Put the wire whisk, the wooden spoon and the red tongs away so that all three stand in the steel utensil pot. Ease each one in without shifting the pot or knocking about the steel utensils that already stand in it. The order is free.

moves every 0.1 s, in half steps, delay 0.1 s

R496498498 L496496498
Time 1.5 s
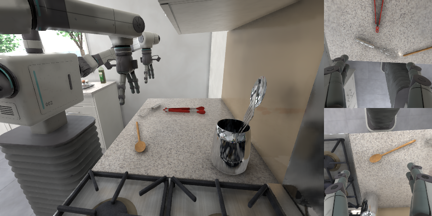C521 R466541393500600500515500599126t500425646i512574647m488574647e411481317 L477543490500600500485500401126t500575645i512426647m488426647e415499560

E495490
E482464
E466432
E453405
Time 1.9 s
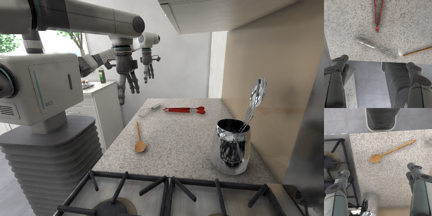C521 R466541393500600500515500599126t500425646i512574647m488574647e411481317 L476543490500600500485500401126t500575645i512426647m488426647e415499560

E449396
E455407
E469436
L498498498
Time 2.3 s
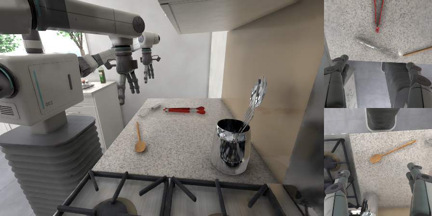C521 R466541393500600500515500599126t500425646i512574647m488574647e411481317 L476543490500600500485500401126t500575645i512426647m488426647e415499560

hold
hold
hold
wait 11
R496496488 L498498498500504500500t500498500i500502500m500502500
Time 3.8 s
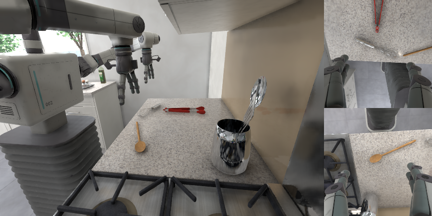C521 R466541393500600500515500599126t500425646i512574647m488574647e411481317 L476543490500600500485500401126t500575645i512426647m488426647e415499560

R492496475 L495502497500510500500t500493500i500507500m500507500
R485498456 L495508495500516500500t500488500i500512500m500512500
R479498434 L493514493500524500500t500489500i500511500m500511500
R477498419 L492516491500530500500t500491500i500511500m500511500
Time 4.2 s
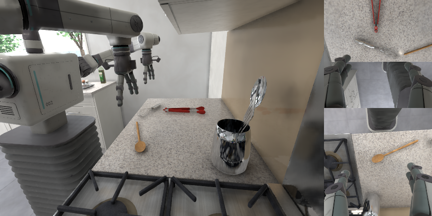C521 R465541388500600500515500599126t500425646i512574647m488574647e408481312 L476544490499600500478500402119t500569646i512433647m488433647e415499560

R473498409 L493520493500534500500t500493500i500511500m500511500
R473498407 L493522493500536498500t500495500i500511500m500511500
R473498409 L493522493500536498500t500495500i500511500m500511500
R470498406e439522451 L493522493500536500500t500494500i500511498m500511498
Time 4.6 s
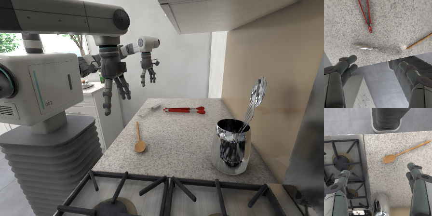C521 R460541370500600500515500599126t500425646i512574647m488574647e397486299 L475549488500600500455500411095t500558646i512446647m488446647e415501560

R472498405e438522455 L493522493500536500500t500492500i500511494m500511494
R473496407e437522460 L493522493500536500500t500491500i500512489m500512489
R473498409 L493520493500534500500t500491498i500506493m500506493
R473498407 L495522493502536500500t500491495i500504493m500504493
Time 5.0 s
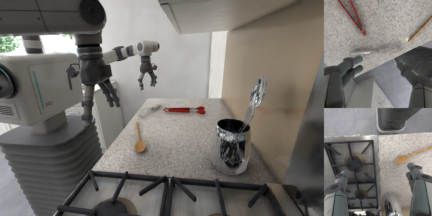C521 R454541349500600500515500599126t500425646i512574647m488574647e382491289 L474554487500600500432500426073t500550646i512461642m488461642e415503560

R473498409 L495522493500536500500t500491491i500502495m500502495e507500495
R473498407 L493522493500536500500t500493492e504498497
R473498411 L493520495500534498500t500495493i500501498m500501498
R475498419 L493522495500536500500t500497495
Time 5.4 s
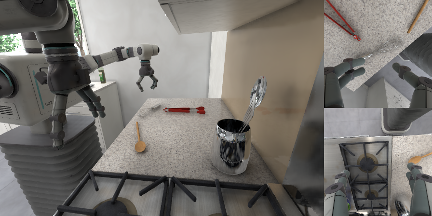C521 R448542326500600501515499599126t500425646i512574647m488574647e366500281 L473560485500600500413500450055t500538637i512466633m488466633e416504560

R479496431 L495520495500536500500t500498498i500501500m500501500
R484498452 L495520495500536500500t500498502i500503499m500503499
R489496471 L493522495500536500500t500501502i500501500m500501500
R494496489 L493522495500536500500t500499499
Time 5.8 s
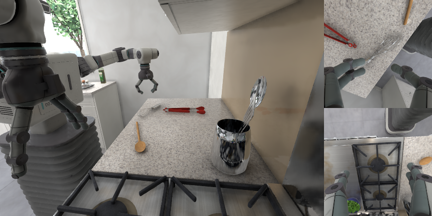C521 R445542313500600500515500599126t500425646i512574647m488574647e360505279 L473565484500600501404500472052t500536635i512467633m488467633e417505560

L493520497500534500500t500500496i500499500m500499500
L493520497500534500500i500499500m500499500
L493520497498536500500
L495518495498536500500e502500498
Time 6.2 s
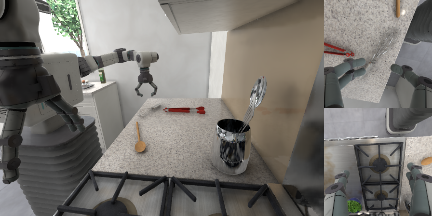C521 R444541312500600500515500599126t500425646i512574647m488574647e359505279 L472570483500600501400500499051t500535633i512467633m488467633e418506559

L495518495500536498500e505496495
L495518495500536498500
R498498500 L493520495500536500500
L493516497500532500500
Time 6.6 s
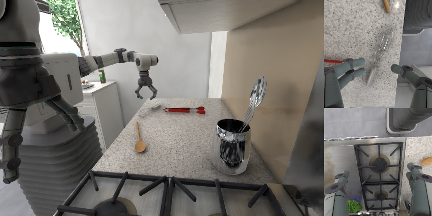C521 R444541312500600500515500599126t500425646i512574647m488574647e359505279 L471575481500600500404500526052t500535632i512466633m488466633e418507559

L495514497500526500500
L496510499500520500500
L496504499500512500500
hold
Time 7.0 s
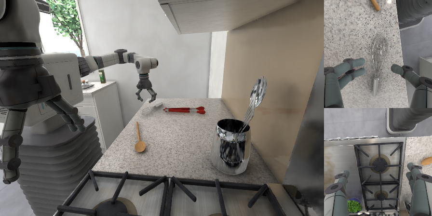C521 R445541312500600500515500599126t500425646i512574647m488574647e359505279 L470578481500600500411500546052t500535632i512466633m488466633e419508559

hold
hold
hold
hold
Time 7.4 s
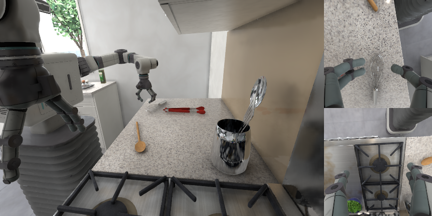C521 R445541312500600500515500599126t500425646i512574647m488574647e359505279 L470578480500600500412500547052t500535632i512466633m488466633e419508559

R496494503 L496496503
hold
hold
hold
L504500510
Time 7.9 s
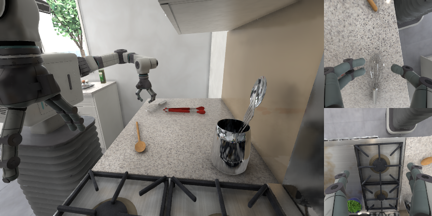C521 R444541312500600500515500599126t500425646i512574647m488574647e359505279 L470578481500600500412500547052t500535632i512466633m488466633e419508559

L512504522
L521510539
L529516552
L534520559
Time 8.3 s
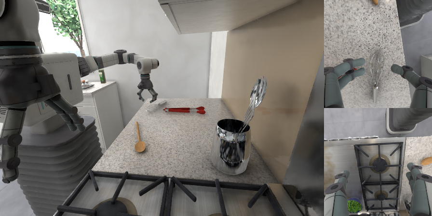C521 R444541312500600500515500599126t500425646i512574647m488574647e359505279 L473580485500600500412500547052t500535632i512466633m488466633e417509560

L534520559
L529528552
L521534539
L511538520e506502497
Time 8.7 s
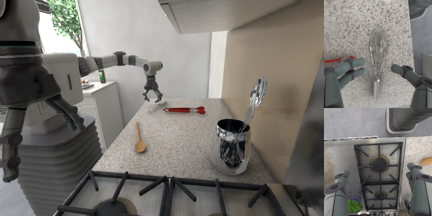C521 R444541312500600500515500599126t500425646i512574647m488574647e359505279 L480585497500600500412500547052t500535632i512466633m488466633e414512563

L503540508
L498534502
L498526500
L498516500
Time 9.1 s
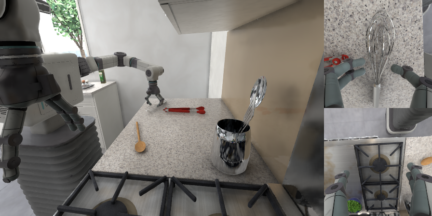C521 R444541312500600500515500599126t500425646i512574647m488574647e359505279 L482594500500600500412500547052t500535632i512466633m488466633e414513562

L498510500
hold
hold
hold
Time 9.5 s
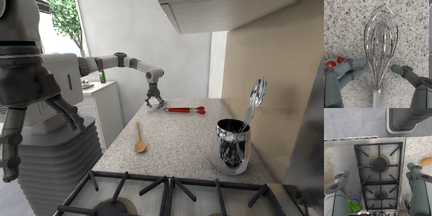C521 R444541312500600500515500599126t500425646i512574647m488574647e359505279 L482597500500600500412500547052t500535632i512466633m488466633e415514562

Lt500495498i500505498m500505498
hold
Li500504498m500504498
Lt500498499i500503499m500503499
Lt500499499i500506499m500506499
Lt500499500
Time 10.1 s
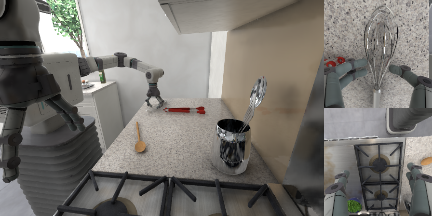C521 R444541312500600500515500599126t500425646i512574647m488574647e359505279 L482597500500600500412500547043t500531630i512471631m488471631e415514562

Lt500493500i500505500m500505500
Lt500494500i500502500m500505500
Lt500500499i500499500m500505500
Lt500502499i500500499m500505500
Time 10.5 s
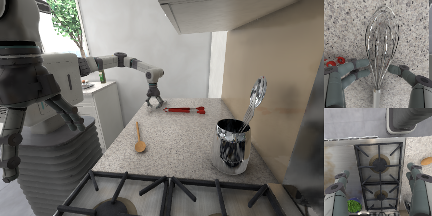C521 R444541312500600500515500599126t500425646i512574647m488574647e359505279 L482597500500600500412500547035t500528630i512474631m488477631e415514562

Lt500498498i500503498m500502499
Lt500489496i500509497m500506497
Lt500483493i500513495m500510495
Lt500483493i500514495m500512494
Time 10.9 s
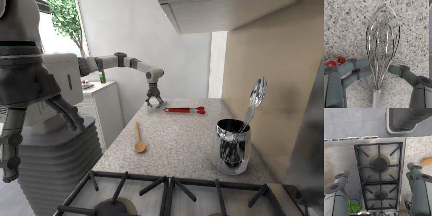C521 R444541312500600500515500599126t500425646i512574647m488574647e359505279 L482597500500600500412500547033t500528629i512475630m488480630e415514562

Lt500482492i500515494m500513494
L498498500
hold
hold
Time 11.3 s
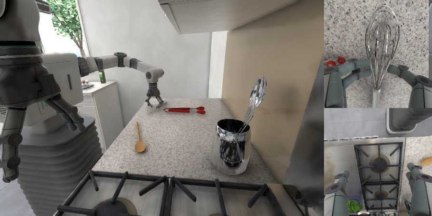C521 R444541312500600500515500599126t500425646i512574647m488574647e359505279 L482597500500600500412500547032t500527630i512476630m488480630e415514562

L498494500
L498488500
L498472500
L498456500
L499438496500498498500
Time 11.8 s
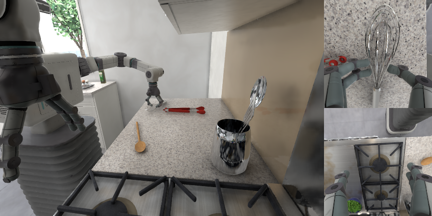C521 R444541312500600500515500599126t500425646i512574647m488574647e359505279 L482593500500600500412500547031t500526630i512476630m488480631e414513563

L500428490499496496500
L504428475496492490500
L507436458493490485500e504480497
L513444443492486477500e511478490
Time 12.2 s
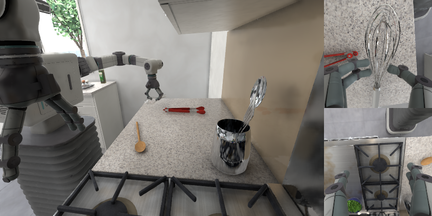C521 R444541312500600500515500599126t500425646i512574647m488574647e359505279 L482581497504600498410504544031t500526630i512476630m488480631e413511563

L515452431492482473500e516480487
L516454424489478471500
L518454426487480472500
L518456426487480470500
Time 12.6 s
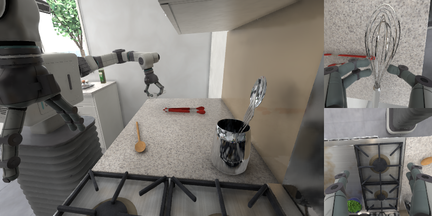C521 R444541312500600500515500599126t500425646i512574647m488574647e359505279 L487569481526596493408526529031t500526630i512476630m488480631e417506560

L516456424487480470500
L516456424487480472500
L518454424483482472500e535472464
L517458428480484477500e529472467
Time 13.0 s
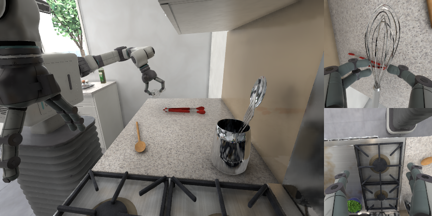C521 R444541312500600500515500599126t500425646i512574647m488574647e359505279 L492560464547588490413548512031t500526630i512476630m488480631e424501553

L517458430474486480500
L517458430471490482500
L517458430467492483500
L517458432467492483500
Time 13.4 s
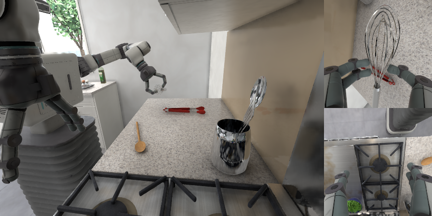C521 R444541312500600500515500599126t500425646i512574647m488574647e359505279 L496552450559578481420559495031t500526630i512476630m488480631e428498549

L517458430467492485500
L517458430465492485500
L519458430465492483500e523494470
L519458432467494485500e525494466
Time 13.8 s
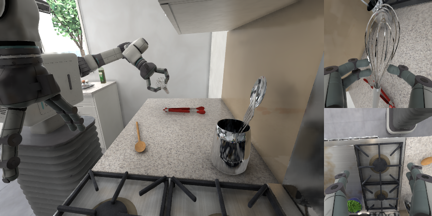C521 R444541312500600500515500599126t500425646i512574647m488574647e359505279 L501543434569564466428564474031t500526630i512476630m488480631e433498543

L519456428468496487500e530500459
L520454424466496491500e533506454
L522454422465498496500e531506452
L521452418463502498500e528506449
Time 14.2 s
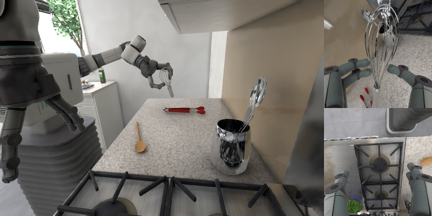C521 R444541312500600500515500599126t500425646i512574647m488574647e359505279 L507532415576546454435560453031t500526630i512476630m488480631e441497532

L523450415464504500500i500514496m500514493
L525450417465504500500
L525448415464504500500
L525450415464504502500
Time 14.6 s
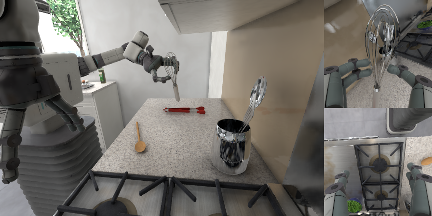C521 R444541312500600500515500599126t500425646i512574647m488574647e359505279 L513521396575532442434546440031t500526630i512476630m488480631e447500520

L529454418464504502500
L536462425464504500500
L543468430464504500500
R498496502 L547476440467504499500
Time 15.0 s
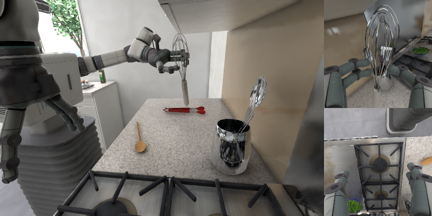C521 R444541312500600500515500599126t500425646i512574647m488574647e359505279 L519513379573519434432530433031t500526630i512476630m488480631e451505509

L545484452472504501500
L532490471480502499500
L518492485488502498500
L505494495
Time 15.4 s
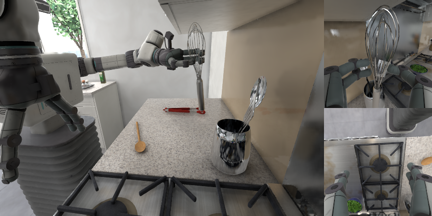C521 R445541312500600500515500599126t500425646i512574647m488574647e359505279 L529510368571506430430515430031t500526630i512476631m488480631e454513498

hold
hold
L498498502
hold
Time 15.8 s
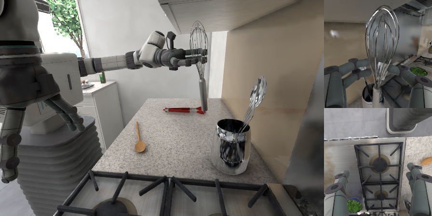C521 R444541312500600500515500599126t500425646i512574647m488574647e359505279 L530509367570503429429514431031t500526630i512476631m488480631e454514497

hold
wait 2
L497496505
L495494505
hold
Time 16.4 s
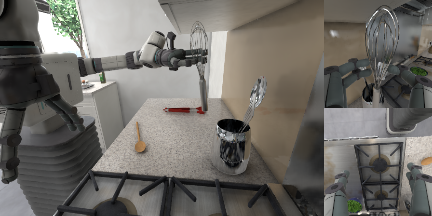C521 R444541312500600500515500599126t500425646i512574647m488574647e359505279 L530509367570503429429514431031t500526630i512476631m488480631e454514497

L497496505
hold
hold
L505496495
L516498487498500500500
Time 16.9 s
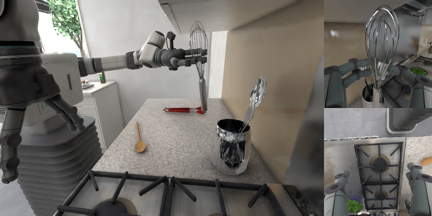C521 R444541312500600500515500599126t500425646i512574647m488574647e359505279 L531509366571503429429514430031t500526630i512476631m488480631e454514496

L526498473e501490455
L537500466498500500500e500486439
L538500461496500501500e497486434
L535508466e496492436
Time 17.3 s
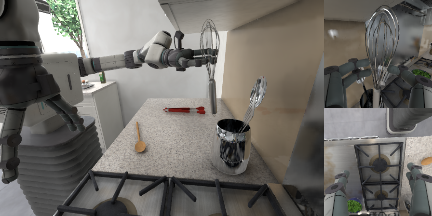C521 R444541312500600500515500599126t500425646i512574647m488574647e359505279 L537510360570503429429513430031t500526630i512476631m488480631e454512489

L524512476e496500448
L514520486
L507530495
L506536499
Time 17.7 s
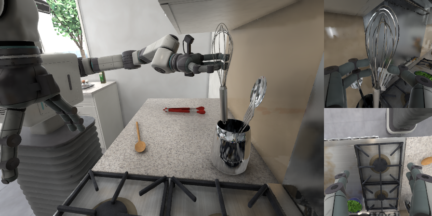C521 R444541312500600500515500599126t500425646i512574647m488574647e359505279 L543514354570502429429512430031t500526630i512476631m488480631e454512479

L504540501
L502544502
L504546501
L504548501
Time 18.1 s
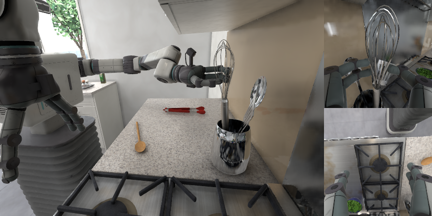C521 R444541312500600500515500599126t500425646i512574647m488574647e359505279 L545525354570502429429512430031t500526630i512476631m488480631e454521477

L504550501e493546483
L504550501e493552479
L506552501e490550477
L506552501e488544478
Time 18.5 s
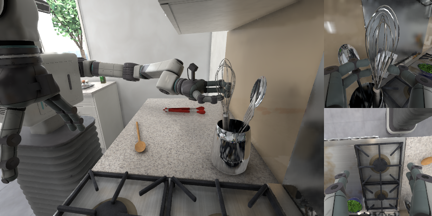C521 R444541312500600500515500599126t500425646i512574647m488574647e359505279 L546537353570502429429512430031t500526630i512476631m488480631e452532474

L504550501e488538478
L502542502e488530478
L502538502e488524478
L502526502e491514479
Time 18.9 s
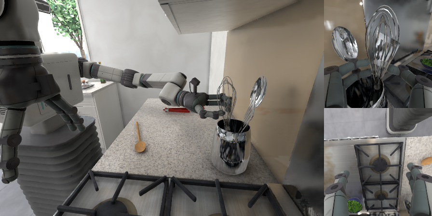C521 R444541312500600500515500599126t500425646i512574647m488574647e359505279 L548547353570502429429512430031t500526630i512476631m488480631e451538472

L500522502e493510481
L498518502
L498512502
L498506502
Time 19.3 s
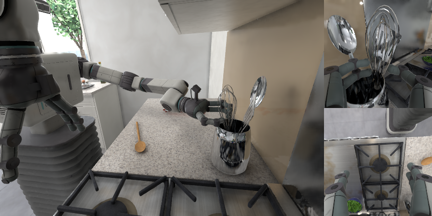C521 R444541312500600500515500599126t500425646i512574647m488574647e359505279 L549552353570502429429512430031t500526630i512476631m488480631e449542470

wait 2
L494496503
hold
Lt500486493i500511496m500510495
Lt500495498i500504499m500504499
Lt500501500i500500501m500499500
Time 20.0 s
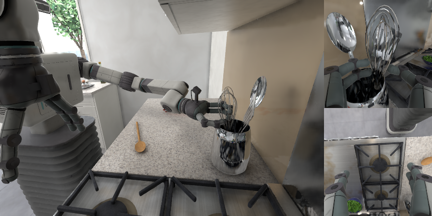C521 R444541312500600500515500599126t500425646i512574647m488574647e359505279 L549553353570502429429512430031t500526630i512476631m488480631e449542469

Lt500502500i500499500
Lt500502500i500498500m500498500
Lt500502500i500498499m500497500
Lt500505499i500494499m500492499
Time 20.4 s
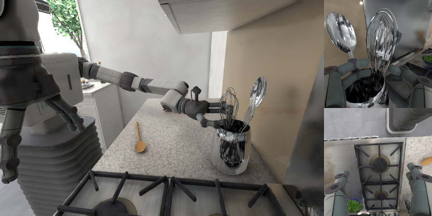C521 R444541312500600500515500599126t500425646i512574647m488574647e359505279 L549553353570502429429512430036t500529630i512474631m488478631e449542469

Lt500506500i500493501m500490500
Lt500504500i500495500
Lt500501500
Lm500498500
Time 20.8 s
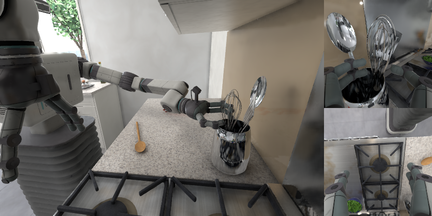C521 R444541312500600500515500599126t500425646i512574647m488574647e359505279 L549553353570502429429512430048t500534630i512468631m488469631e449542469

hold
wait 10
R500500510500496500500t500505500i500495500m500495500 L491496508
R501504520500490500500t500511500i500489500m500489500 L486496512
R505510534500484500500t500512500i500489500m500489500 L479498522e496532523
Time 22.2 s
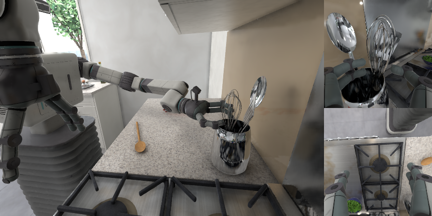C521 R444541312500600500514500599126t500426646i512573647m488573647e359505279 L549553353570502429429512430049t500534630i512468631m488468631e449543470

R509514545500476500500t500510499i500489499m500489499 L471494531500500500500e494544535
R511520555500468500500t500507500i500489500m500489500 L460492543500500502500
R512522563500466498500t500506500i500489500m500489500e532482509 L456488552500500502500
R513524565500464498500t500505500i500488500m500488500e534478511 L460492565503496508500
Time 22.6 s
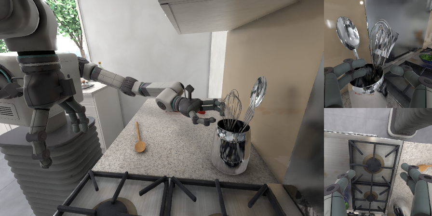C521 R447546323499600500493500600099t500440646i512556647m488556647e365502280 L542552361571503429429511430049t500533630i512468631m488468631e446555483

R513526565500462500500t500506500i500489499m500489499e543482513 L468496576506494513500
R512526563500464500500t500507500i500489495m500489495 L483502584509492521500
R515526565502464500500t500508500i500488489m500488489 L497512592513490528500
R515524565502464500500t500509500i500487485m500487485 L503512593513488532500
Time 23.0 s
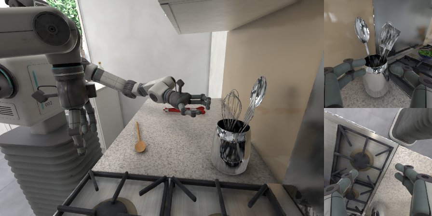C521 R450552336500600500466500594078t500447646i512542644m488542644e374499283 L536553377573516434432507427049t500533630i512468631m488468631e445558498

R515526566500462500500t500509496i500489488m500489488 L505514594515486532500
R515526566500462498500t500509492i500489493m500489493 L505516594516486534500
R513526565500464498500t500509489i500497498m500497498 L506516596516488534500
R512524563502464500500t500511487i500496500m500496500e551490528 L507514594515488532500
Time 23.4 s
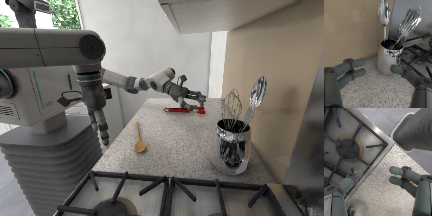C521 R454558350500600500441500581052t500459641i512528631m488528631e385497288 L538558398572541444439499421049t500533630i512468631m488468631e445553510

R512524563502464500500t500511490i500497500m500497500 L507516594515486532500
R514526563500464500500t500509494 L507516594516486534500
R515524565500464498500t500507498 L509514594516486534500
R514524563500464498500t500497503i500498499m500498499 L507516592516488534500
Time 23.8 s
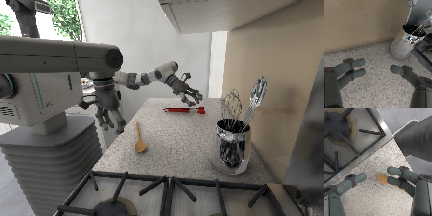C521 R457564362499600500424500564038t500470629i512525631m488525631e394496293 L539562416566561455447495415049t500533630i512468631m488468631e445549515

R512524561500464500500t500503501i500499500m500499500 L507516594516486534500
R512524561502464500500 L507516594516486534500
R512522559502464500500e545502537 L509516592516486534500
R511522555500462500500t500502499 L508516586516486534500
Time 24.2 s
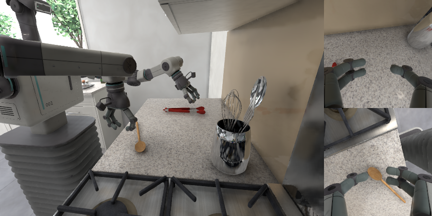C521 R460570376500600500409500542034t500473631i512524630m488524630e404497301 L541566436551580469457492410049t500533630i512468631m488468631e446544519

R513522555500462498500 L508516584516488534500
R511524555502464498500 L507514582515488532500
R511522553502464500500 L507514578517486532500
R511522553500464500500 L507514578517486532500
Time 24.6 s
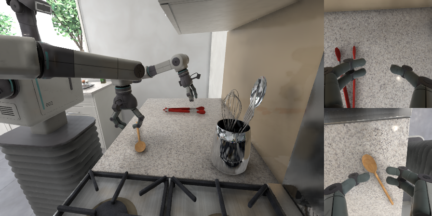C521 R463575388500600500401500514032t500475630i512524631m488524631e414498310 L542571456531593482468493405049t500533630i512468631m488468631e448538518

R511520553500464498500 L509514578515486532500
R510518547502468498500 L506512572515488528500
R509516541502472500500 L504510560512490524500
R504510528500482500500 L500506540509494517500
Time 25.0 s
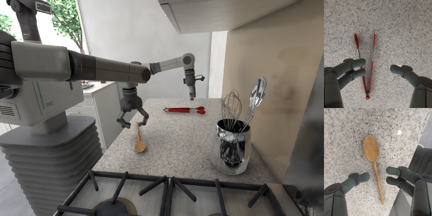C521 R466580399500600500401500487032t500475630i512524631m488524631e421501319 L544575473509599495479497402049t500533630i512468631m488468631e451530511

R501504516500488498500 L498502525508496511500
R499502506 L496500513
hold
hold
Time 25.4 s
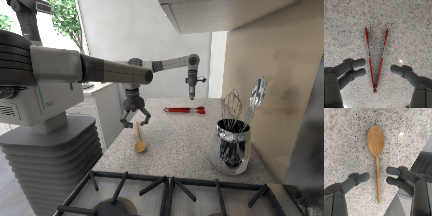C521 R467582404500600500403500477032t500475630i512524631m488524631e424502323 L544577480500600500482500402049t500533630i512468631m488468631e453526505

hold
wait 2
L495496495
R497496496 L495496493
hold
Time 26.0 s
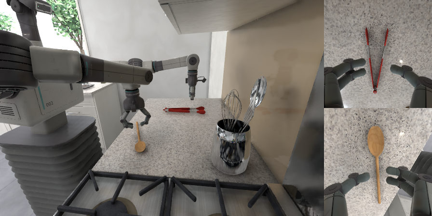C521 R467583404500600500403500478032t500475630i512524631m488524631e424502323 L544577479500600500482500402049t500533630i512468631m488468631e453526505

hold
hold
R498508498
R498522498
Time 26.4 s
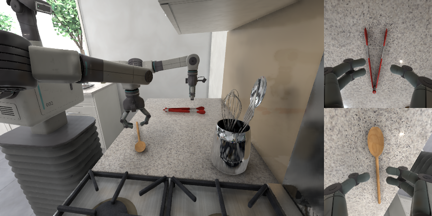C521 R467582404500600500403500478032t500475630i512524631m488524631e423502323 L544577479500600500482500402049t500533630i512468631m488468631e453526505

R499542496
R499552496e507522507
R499554496e507524507
R499546496e507524507
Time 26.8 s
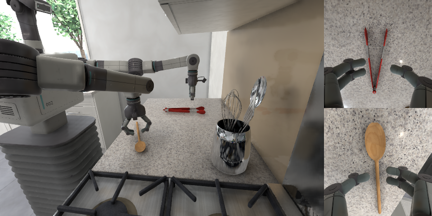C521 R467592403500600500403500478032t500475630i512524631m488524631e425506323 L545577479500600500482500402049t500533630i512468631m488468631e453525505

R497542496e507524507
R500530498
R498518500
R496510499
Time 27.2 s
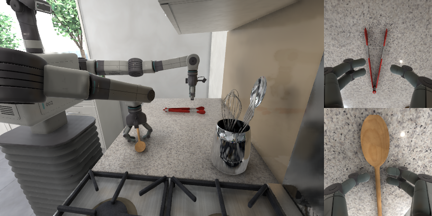C521 R467601403500600500403500478032t500475630i512524631m488524631e426511325 L544577479500600500482500402049t500533630i512468631m488468631e453525505

R498502498
R498502498
hold
hold
Rt500504500i500495500m500495500
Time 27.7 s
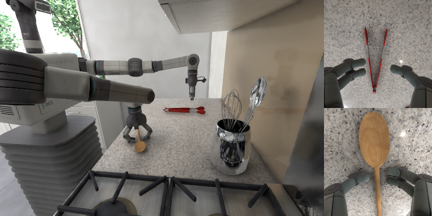C521 R467602403500600500403500478032t500475629i512524630m488524630e426511325 L544577479500600500482500402049t500533630i512468631m488468631e453525505

hold
R498502498500502500500t500504500
Rt500503500i500496500m500496500
Ri500496501m500496501
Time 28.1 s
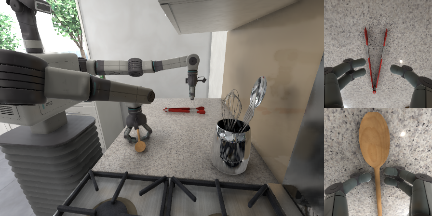C521 R467602403500600500402500478024t500478629i512519630m488519630e426511325 L544577479500600500482500402049t500533630i512468631m488468631e453525505

Rt500503501i500496501m500496501
Rt500503501i500496501m500496501
Rt500504500i500495500m500495500
Rt500504500i500495500m500495500
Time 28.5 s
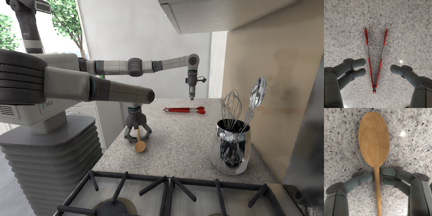C521 R467602403500600500402500478016t500482630i512515630m488515630e426511325 L544577479500600500482500402049t500533630i512468631m488468631e453525505

Rt500504500i500495500m500495500
Rt500504500i500496500m500496500
Rt500504500i500496500m500496500
Rt500499500i500496500m500500501
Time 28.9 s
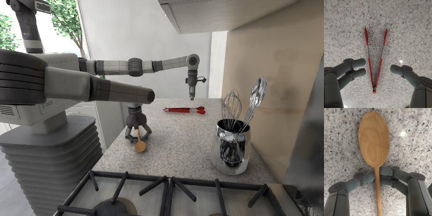C521 R467602403500600500402500478008t500485629i512510630m488510630e426511325 L544577479500600500482500402049t500533630i512468631m488468631e453525505

Rt500501500i500499500m500499500
Rt500504497i500497498m500497498
Rt500507496i500496497m500495497
Rt500507496
Rt500507497i500495498m500494498
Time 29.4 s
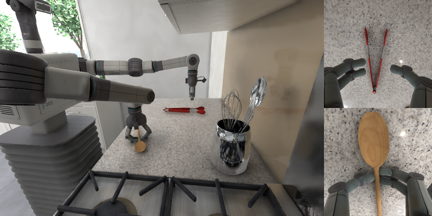C521 R467602403500600500402500478007t500486628i512509630m488509630e426511325 L544577479500600500482500402049t500533630i512468631m488468631e453525505

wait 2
R498494498
R498488498
R498472498
R498454498
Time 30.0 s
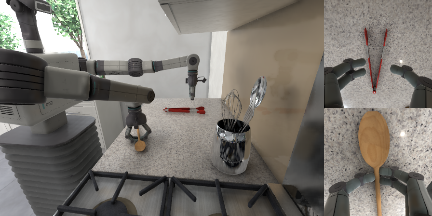C521 R467599403500600500402500478006t500486629i512509630m488509630e425510324 L545577479500600500482500402049t500533630i512468631m488468631e453525505

R500438500500498498500
R506428499497496496500
R513426496493492493500
R524430496488486490500
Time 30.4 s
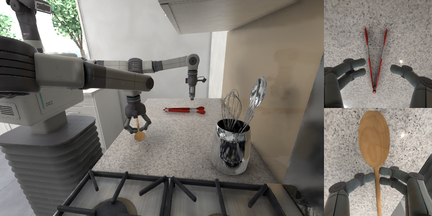C521 R469587402502600498403502476006t500486629i512509630m488509630e424505323 L544577479500600500482500402049t500533630i512468631m488468631e453525505

R534436495483482484500
R539444494479478481500
R541446493478476479500e502456534
R541448493478476479500
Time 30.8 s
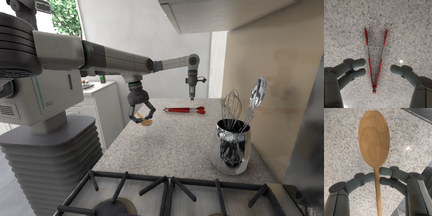C521 R478573401518597485409510459006t500486629i512509630m488509630e424493329 L544577479500600500482500402049t500533630i512468631m488468631e453525505

R541446491478478479500
R543446491478478477500
R541448491476478480500
R543448491475478482500
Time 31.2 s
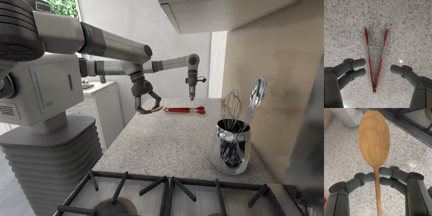C521 R489562399536590474420515442006t500486629i512509630m488509630e423485335 L544577479500600500482500402049t500533630i512468631m488468631e453525505

R543448493473480482500
R543448493471482482500
R541448491469482483500
R543448491469482483500
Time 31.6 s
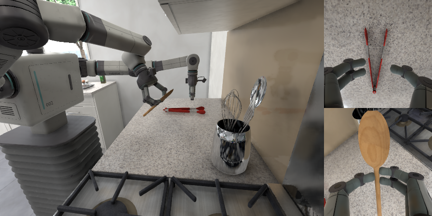C521 R498552398549579464430512430006t500486629i512509630m488509630e423480340 L544577479500600500482500402049t500533630i512468631m488468631e453525505

R543448491471484484500
R543446491471484484500
R549442490469484485500
R553436489467486485500
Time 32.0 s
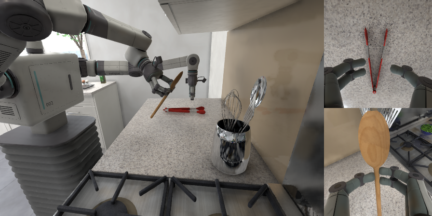C521 R510539396564561454441500419006t500486629i512509630m488509630e421474349 L544577479500600500482500402049t500533630i512468631m488468631e453525505

R559432488468488487500
R567424487466490487500e500490549
R566426483466492487500
R570428481466492487500
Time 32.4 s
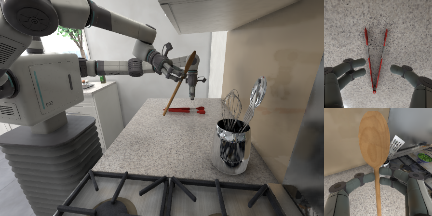C521 R525523393573541446447484417006t500486629i512509630m488509630e421471358 L544577479500600500482500402049t500533630i512468631m488468631e453525505

R569444473468492489500
R569456464468492489500t500506497m500494496
R563472461472492488500
R555482463474494490500
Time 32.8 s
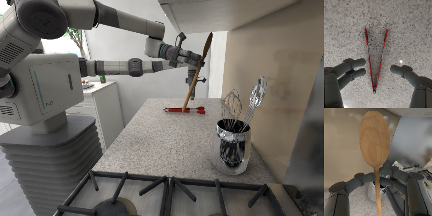C521 R539514388578524442449470419006t500486629i512509630m488509630e422473363 L544577479500600500482500402049t500533630i512468631m488468631e453525505

R538490472481496493500e519534503
R521492480489496496500e517528495
R506496489495498497500e510518496
hold
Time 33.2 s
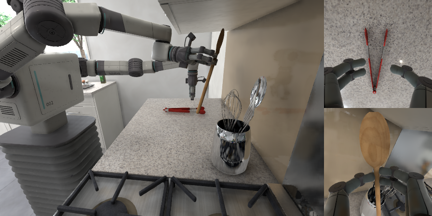C521 R547512383580513442450462422006t500486629i512509630m488509630e425478364 L544577479500600500482500402049t500533630i512468631m488468631e453525505

R496498499
hold
hold
hold
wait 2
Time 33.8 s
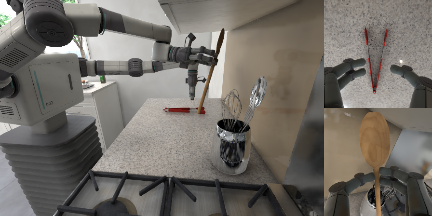C521 R547512383581513442450463422006t500486629i512509630m488509630e425478364 L544577479500600500482500402049t500533630i512468631m488468631e453525505

hold
R495496497
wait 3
R503496491497500496500
R514496484495500493500
R526496472492498487500
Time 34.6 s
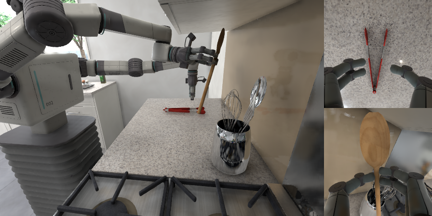C521 R548512382581512442449463422006t500486629i512509630m488509630e425478363 L544577479500600500482500402049t500533630i512468631m488468631e453525505

R536496462492498485500
R537502464494498487500
R529510469495500493500
R521518478
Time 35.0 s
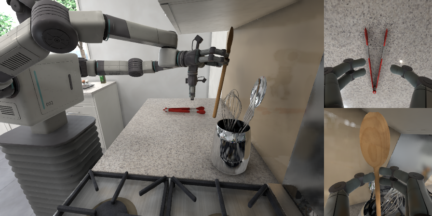C521 R556512375582500442447463424006t500486629i512509630m488509630e428485365 L545577479500600500482500402049t500533630i512468631m488468631e453525505

R514524484502500502500
R508532487505498505500
R506532487505498505500
R506538487505500507500
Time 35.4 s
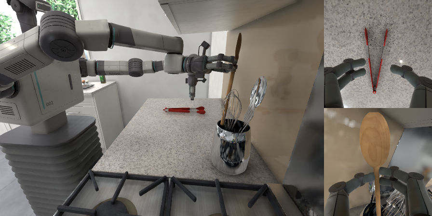C521 R560519372582503443448463423006t500486629i512509630m488509630e430490365 L544577479500600500482500402049t500533630i512468631m488468631e453525505

R506540489505500507500
R502546489505500505500
R498548490503500504500
R499550492503500504500
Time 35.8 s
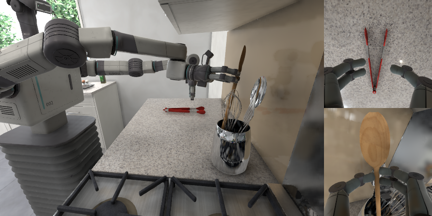C521 R562527370582508443449463422006t500486629i512509630m488509630e431494364 L544577479500600500482500402049t500533630i512468631m488468631e453525505

R499548492503500504500
R499550492503500504500
R499550492503500504500
R497548492503500504500
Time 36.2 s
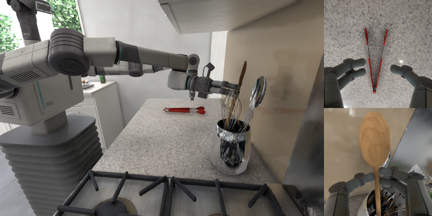C521 R563539369581512443450463422006t500486629i512509630m488509630e433500365 L544577479500600500482500402049t500533630i512468631m488468631e453525505

R497544492503500504500
R497536492
R495528495
R493522497502500500500i500494497m500495497
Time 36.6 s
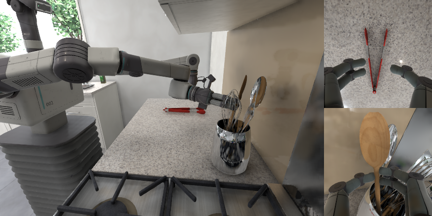C521 R563550367581514443451463421006t500486629i512509630m488509630e434506365 L544577479500600500482500402049t500533630i512468631m488468631e453525505

R494518499
R495512497
R495506497
hold
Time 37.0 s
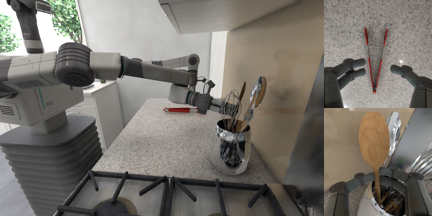C521 R563554367581515443451464421006t500486629i512509630m488509630e434508366 L544577479500600500482500402049t500533630i512468631m488468631e453525505

R494498499
hold
hold
Rt500505498i500496498m500496498
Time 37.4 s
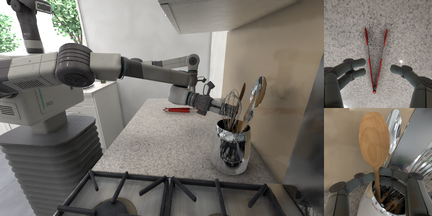C521 R563555367581515443451464421006t500486629i512509630m488509630e435508366 L544577479500600500482500402049t500533630i512468631m488468631e453525505

Rt500502499i500498499m500499499
Rt500499500i500501500m500501500
Rt500499500m500501500
Rt500498500i500502500m500502500
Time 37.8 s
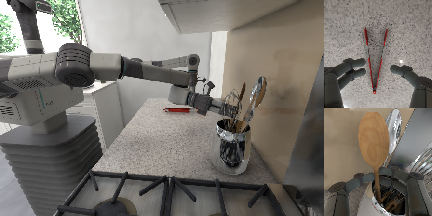C521 R563555367581515443451464421008t500485629i512510630m488510630e435508366 L544577479500600500482500402049t500533630i512468631m488468631e453525505

Rt500498500i500503500m500502500
Rt500494500i500508500m500507500
Rt500493500i500509500m500508500
Rt500495500m500507500
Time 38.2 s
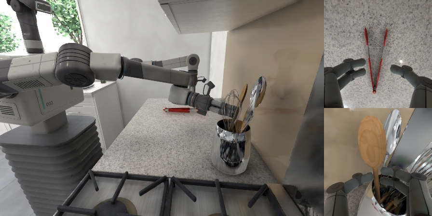C521 R563555367581515443451464421016t500481629i512514630m488514630e435508366 L544577479500600500482500402049t500533630i512468631m488468631e453525505

Rt500498500
Rt500501500
hold
hold
Rm500501500
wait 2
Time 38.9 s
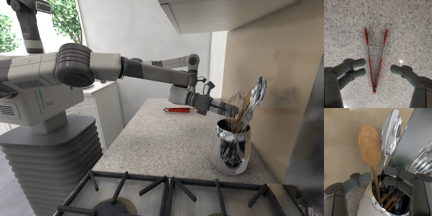C521 R563555367581515443451464421024t500479629i512520630m488520630e435508366 L544577479500600500482500402049t500533630i512468631m488468631e453525505

Lt500501502i500498502m500498502
Lt500509510i500490510m500489510
Lt500523516i500474516m500474516
Lt500536514i500469514m500469514
Lt500528507i500473507m500473507
Lt500519501
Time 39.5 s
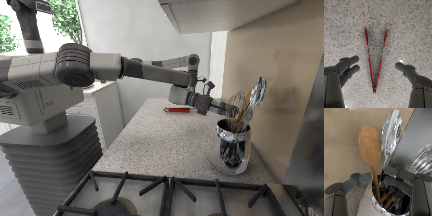C521 R563555367581515443451464421024t500479629i512520630m488520630e435508366 L544577479500600500482500402093t500554645i512445646m488445646e453525505

Lt500509498i500490499m500490499
Lt500505499
hold
R494496499 Lt500492500i500507500m500507500
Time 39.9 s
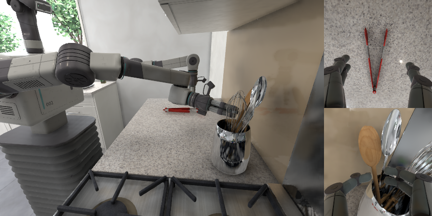C521 R563555367581515443451464421024t500479629i512520630m488520630e435508366 L544577479500600500482500402126t500574646i512427647m488427647e453525505

R490496502 Lt500488500i500512500m500512500
R483494507 Lt500489500i500512500m500512500
R472490515 Lt500491499i500511499m500511499
R461486521500500500500 Lt500493500i500511500m500511500
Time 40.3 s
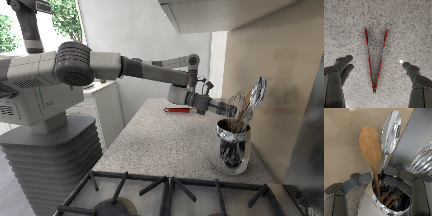C521 R561554369581515443451464421024t500479629i512520630m488520630e434505365 L544577479500600500482500402108t500563646i512438647m488438647e453525505

R452482528 Lt500494500i500512500m500512500
R445476523 Lt500494500i500513500m500512500
R438470508500498502500 Lt500494500i500510500m500510500
R438464482503498506500 Lt500493500i500505500m500505500
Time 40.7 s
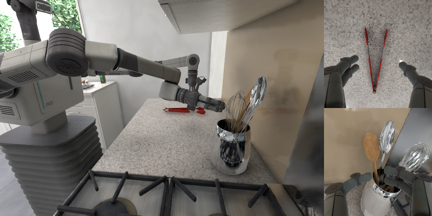C521 R552551374581515443451464421024t500479629i512520630m488520630e433498362 L544577479500600500482500402089t500556646i512450647m488450647e453525505

R440460457503498508500 Lt500492500i500503500m500504500
R439456437503496508500 Lt500491500
R439456427503496508500e459452409 Lt500496500i500507500m500507500
R441454422503496508500e452462404 L496500499t500501500i500501500m500501500
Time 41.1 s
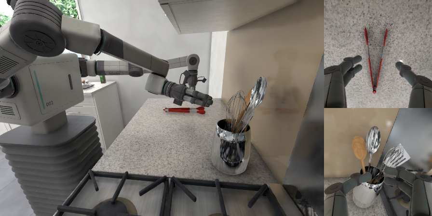C521 R539544366582519446455463419024t500479629i512520630m488520630e426483348 L544577479500600500482500402074t500548646i512456647m488456647e453525505

R440452421503496508500 L496506501t500498500
R441454422504496510500e438476405 L499516504500498498500
R443454424504496510500e435490401 L503524508499498494500
R442454420503496508500e428496404 L505534507
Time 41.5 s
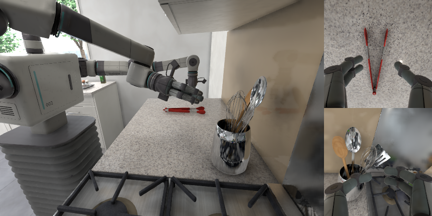C521 R526534350583526450461462416024t500479629i512520630m488520630e413474327 L545579479500600500483500401070t500545646i512458647m488458647e453526505

R441454422503494508500e424510405 L503538504499500496500
R441456424504494510500e421518412 L500542502
R441452422504496510500e416526416 L500538502
R444458430503496508500e424536429 L496532501
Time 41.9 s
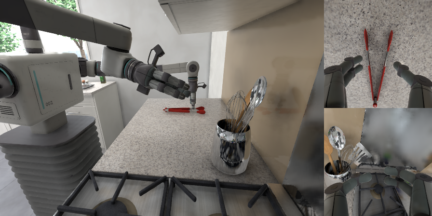C521 R514525333583532454467462414024t500479629i512520630m488520630e395475305 L547588481503600500483500401069t500544646i512458647m488458647e453530504

R451464437503496506500e432536442 L496528501
R462468452501496506500e449534458 L498518500
R475478470e471530472 L496510501
R485488482500500502500e488520486 L496508503
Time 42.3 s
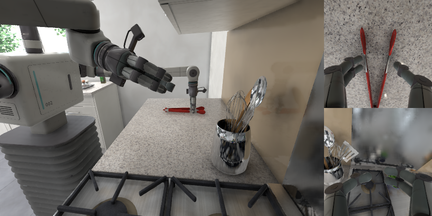C521 R504517320582537457472462412024t500479629i512520630m488520630e379482291 L547594480503600500483500401069t500544646i512458647m488458647e453532503

hold
hold
hold
R496496501
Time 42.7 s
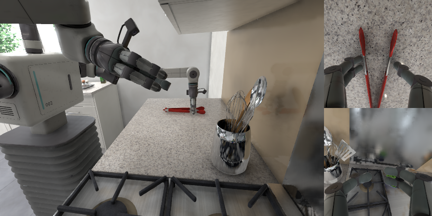C521 R502516317582538458472462412024t500479629i512520630m488520630e376485289 L547596480503600500483500401069t500544646i512458647m488458647e453532502

hold
hold
hold
hold
R501498504 L494496503
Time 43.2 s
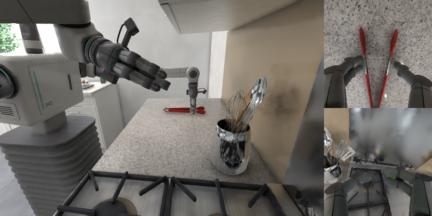C521 R502516317582538458472462412024t500479629i512520630m488520630e376485289 L547595480503600500483501401069t500544646i512458647m488458647e453532502

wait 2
R496496503
hold
Lt500498500i500503500m500503500
Lt500496500i500505500m500505500
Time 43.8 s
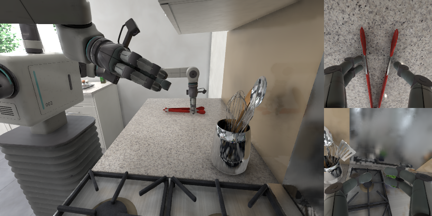C521 R502516317582538458472462412024t500479629i512520630m488520630e377485289 L547595481503600500483500401069t500544646i512458647m488458647e453532503

Lt500496500
Lt500495500i500505500m500505500
Lt500495500i500505500m500505500
Lt500495500i500501500m500505500
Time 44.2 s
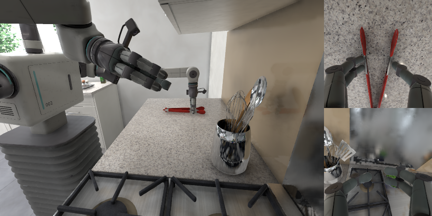C521 R503516317582538458472462412024t500479629i512520630m488520630e377485289 L547595481503600500483501401059t500539646i512462647m488463647e453532503

Lt500495500i500499500m500505500
Lt500500499m500505500
Lt500493498i500506499
Lt500481495i500516497m500514497
Lt500469490i500525495m500523494
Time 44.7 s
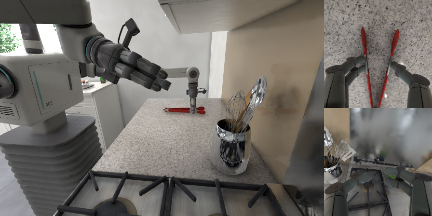C521 R503516317582538458472462412024t500479629i512520630m488520630e377485289 L547595481503600500483501401053t500535645i512464646m488467647e453532503

Lt500471490i500523495m500523493
L494496503t500476491i500522494m500524493
Lt500484495i500518495m500520494
Lt500491499i500512497
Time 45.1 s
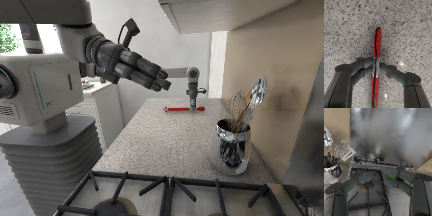C521 R503516317582538458472462412024t500479629i512520630m488520630e376485289 L547595481503600500483501401004t500508638i512487642m488487642e453533503

Lt500495500i500508499m500512497
Lt500493499
Lt500490497i500508498m500512497
L494492501t500488496m500512496
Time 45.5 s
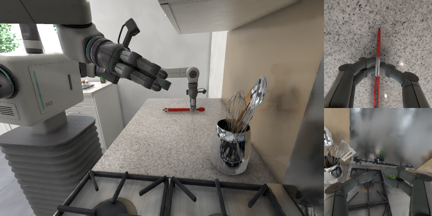C521 R503516317582538458472462412024t500479629i512520630m488520630e376485289 L547596481503600500483500401005t500511642i512489643m488489643e453533503

L494484501t500487495i500509497m500513495
L494470501t500486494i500510496m500514494
L494454499i500511496m500515494
L493436495497502496500t500485493i500512495m500516493
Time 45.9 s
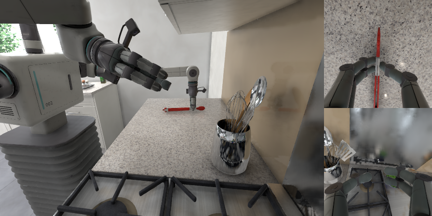C521 R503516317582538458472462412024t500479629i512520630m488520630e376485289 L547593481503600500483501401004t500510643i512489644m488489645e453532504

L490424489497502494500t500482491i500515494m500519491
L488418474494506489500t500479489i500517492m500521489e496496523
L485422456493510483500t500478488m500522489
L482430440490514477500i500518492
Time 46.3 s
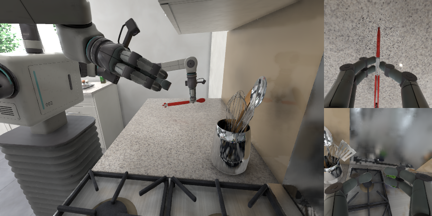C521 R502516317582538458472462412024t500479629i512520630m488520630e376485289 L545576476510599497480499402004t500510643i512489644m488489645e451531512

L480434428487516472500m500523488
L480438424485516470500
L481436422485516470500
L481434422485516470500
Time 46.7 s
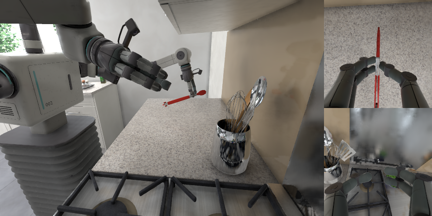C521 R503516317582538458472462412024t500479629i512520630m488520630e377485289 L542562460530594486468496405003t500510643i512489644m488490645e448533519

L481436422483516470500
L481438422481516471500
L482440426479514471500
L480440426479514471500
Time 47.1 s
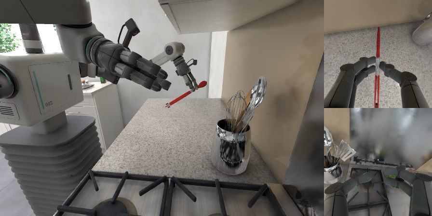C521 R503516317582538458472462412024t500479629i512520630m488520630e377485289 L539549443548582470456493411003t500510643i512489644m488490645e447536521

L482438426479514471500e498520490
L482436424479514471500
L482442424479512473500
L481438422478512475500
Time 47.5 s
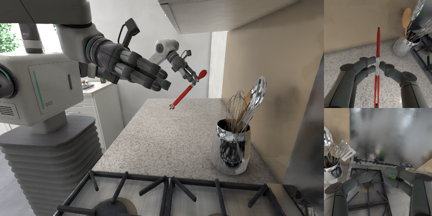C521 R502516317582538458472462412024t500479629i512520630m488520630e377484289 L537537428559567455447491416003t500510643i512489644m488490645e447538519

L483436422478510477500
L483436420480508479500
L483434418481508481500
L485436419479508481500
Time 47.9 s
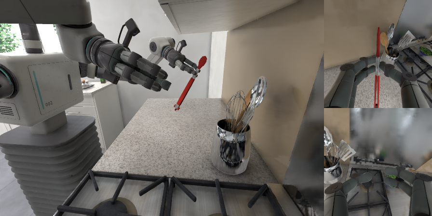C521 R503516317582538458472462412024t500479629i512520630m488520630e377484289 L534524410566548442439489422003t500510643i512489644m488490645e449539513

L493440422479508481500
L508452424481508481500
L523460427481506481500
R498496502 L534474438481506483500e504510439
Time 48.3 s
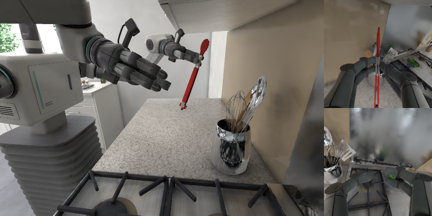C521 R502516317582538457472462412024t500479629i512520630m488520630e377484289 L534510389567527431432487428003t500510643i512489645m488490645e452539499

L537482451483506484500e501510443
L529492469488504490500t500479489i500519491m500523487
L517492483493502493500
L505496495
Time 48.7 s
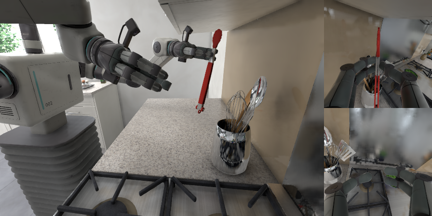C521 R503516317582538458472462412024t500479629i512520630m488520630e377484289 L542507379566514427428486432003t500510643i512489645m488490645e452540491

hold
L499496504500500498500
hold
hold
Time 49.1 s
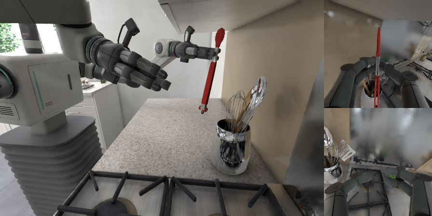C521 R502516317582538458472462412024t500479629i512520630m488520630e377484289 L543507378566512426427486433003t500510643i512490645m488490645e452540490

L496496503
hold
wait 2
L497494505
hold
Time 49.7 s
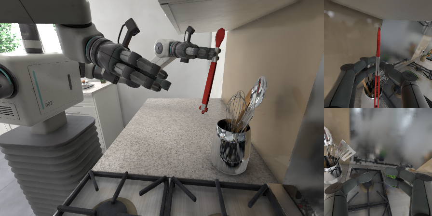C521 R503516317582538458472462412024t500479629i512520630m488520630e377484289 L543507378566512426427487433003t500510643i512490645m488490645e452540490

hold
hold
L503496493502500500500
L509494482504502497500
L519492465507504495500
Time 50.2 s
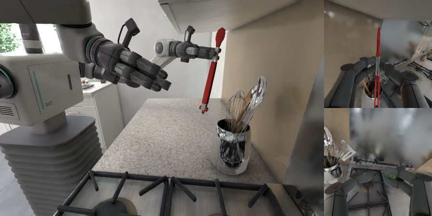C521 R503516317582538458472462412024t500479629i512520630m488520630e377484289 L543507378566512426427487432003t500510643i512490645m488490645e452539489

L527492451509504494500
L529492445509504494500
L530494447509504494500
L525500455507504495500
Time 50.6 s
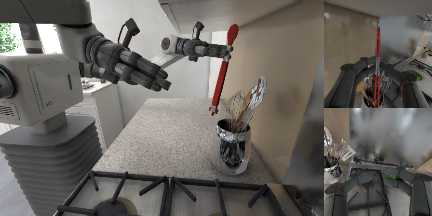C521 R503516317582538458472462412024t500479629i512520630m488520630e377484289 L550506366564515425424495435003t500510643i512490645m488490645e452529473

L519506467
L513518480
L507528493
L502534502
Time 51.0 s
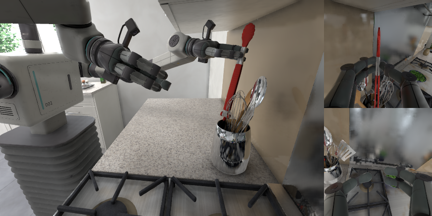C521 R502516317582538458472462412024t500479629i512520630m488520630e377484289 L555508359563516424423498436003t500510643i512490645m488490645e450526464

L497534507496500499500
L493536509
L489538510t500479490m500524487
L487532510498500500500
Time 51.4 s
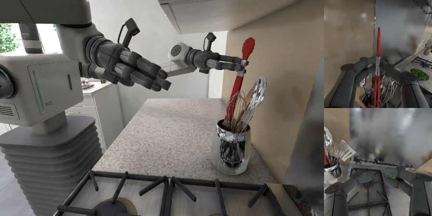C521 R503516317582538458472462412024t500479629i512520630m488520630e377484289 L555518359563514424423497436003t500510643i512490645m488490645e450534465

L486532512496500501500
L488530514
L488530516498500498500
L488528516498500498500
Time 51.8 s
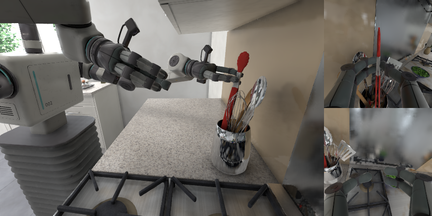C521 R503516317582538458472462412024t500479629i512520630m488520630e377484289 L554525361563513424424496436003t500511644i512490645m488491645e449539468

L491532518498500500500
L492530515496500501500
L494530515
L494530515
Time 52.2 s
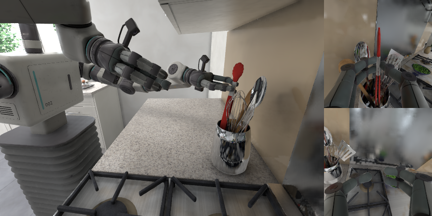C521 R503516317582538458472462412024t500479629i512520630m488520630e377484289 L553532364563512424424495436003t500511644i512490644m488491645e448546471

L496530513498500498500
L496532511496500499500
L495532509
L495528507
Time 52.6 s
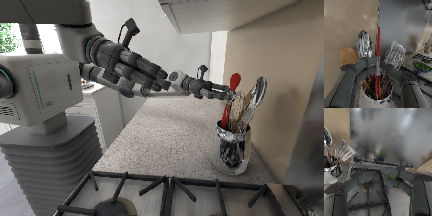C521 R503516317582538458472462412024t500479629i512520630m488520630e377484289 L553541366563510423423494436003t500511644i512490645m488491645e445553472

L495524505498498500500
L494520503
L494518503498500498500
L494510503
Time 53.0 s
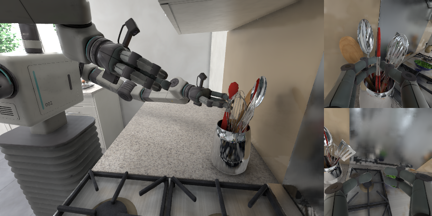C521 R503516317582538458472462412024t500479629i512520630m488520630e377484289 L553547366564510424424493435003t500511644i512490645m488491645e444556471

L494506503
hold
hold
hold
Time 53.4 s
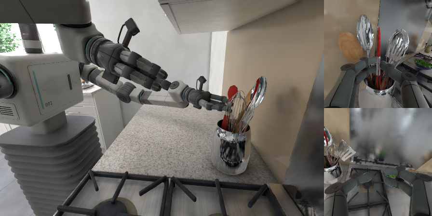C521 R502516317582538458472462412024t500479629i512520630m488520630e377484289 L552549366564508424424493436003t500511644i512490645m488491645e443558470

Lt500483492i500514494m500517491
Lt500494497i500505498m500506497
Lt500501500i500499500m500499500
Lt500501500i500499500m500499500
Lt500502500i500498500m500498500
Lt500502500i500498500m500499500
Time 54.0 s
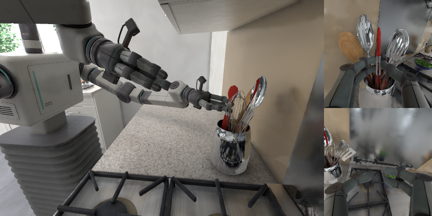C521 R503516317582538458472462412024t500479629i512520630m488520630e377484289 L553549366564508424424493436009t500514645i512488645m488488645e443558470

Lt500505500i500495500m500495500
Lt500511500i500488500m500487500
Lt500518499i500480500m500480500
Lt500523498i500474499m500474499
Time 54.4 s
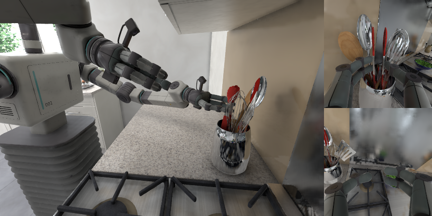C521 R503516317582538458472462412024t500479629i512520630m488520630e377484289 L552549366564509424424493436036t500528646i512474646m488475646e443558470

Lt500522497i500476498m500475498
Lt500516498i500482498m500485499
Lt500503500i500497500m500499500
Lt500494502i500507502m500506502
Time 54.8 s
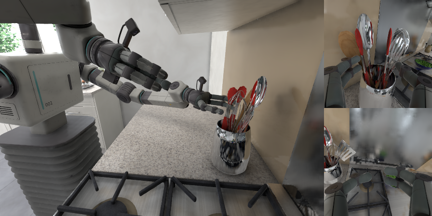C521 R503516317582538458472462412024t500479629i512520630m488520630e377484289 L553550366564509424424493436079t500549643i512451645m488454645e443558470

Lt500491502i500510502
Li500508501
Lm500502500
hold
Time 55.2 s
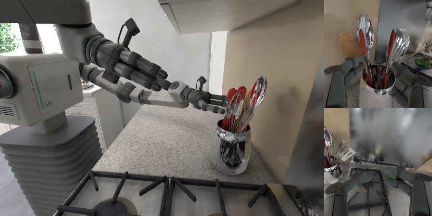C521 R503516317582538458472462412024t500479629i512520630m488520630e377484289 L553549366564509424424493436064t500541645i512459647m488460647e443558470

L493494505i500502500
L489494510
L485494519e499512516
L478492526e499516531
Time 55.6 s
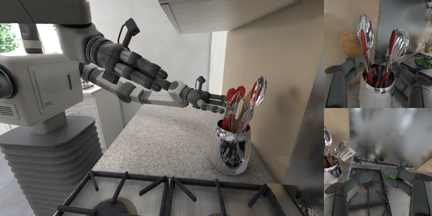C521 R503516317582538458472462412024t500479629i512520630m488520630e377484289 L552549367564509424424493436063t500540645i512461647m488461647e443558471

L468488538e500518551
L459484547
L451482559
L444480564
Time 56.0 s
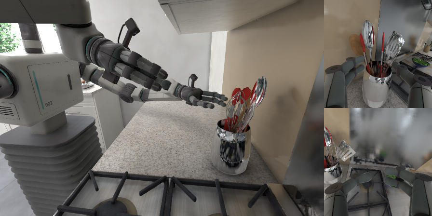C521 R503516317582538458472462412024t500479629i512520630m488520630e377484289 L545547375564508424424493435062t500540645i512461647m488461647e442562483

L442478566
L439480571
L442482568
L449484559
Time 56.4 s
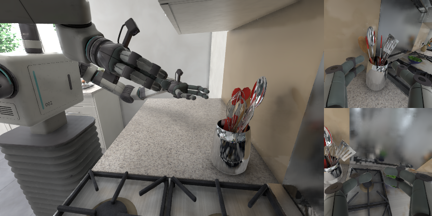C521 R502516317582538458472462412024t500479629i512520630m488520630e377484289 L533544390564509424424493435062t500540645i512461647m488461647e438569501

L461486545e478516538
L473490531
L484494517
L493496507
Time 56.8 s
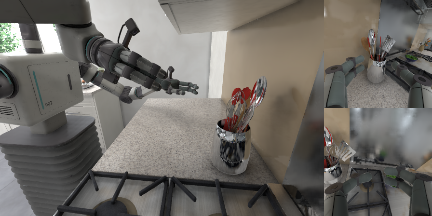C521 R502516317582538458472462412024t500479629i512520630m488520630e377484289 L525542399564509424424493435062t500540645i512461647m488461647e432573511

hold
hold
hold
hold
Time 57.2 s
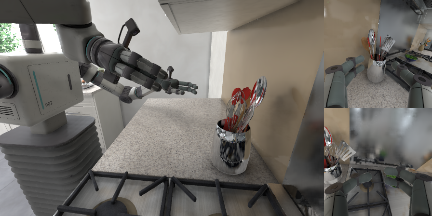C521 R503516317582538458472462412024t500479629i512520630m488520630e377484289 L525542399564509424424493436062t500540645i512461647m488461647e432573511

hold
L498498502
hold
hold
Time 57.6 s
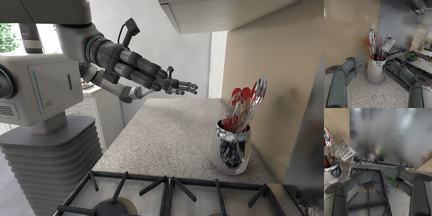C521 R503516317582538458472462412024t500479629i512520630m488520630e377484289 L525542399564509424424493436062t500540645i512461647m488461647e432573511

done
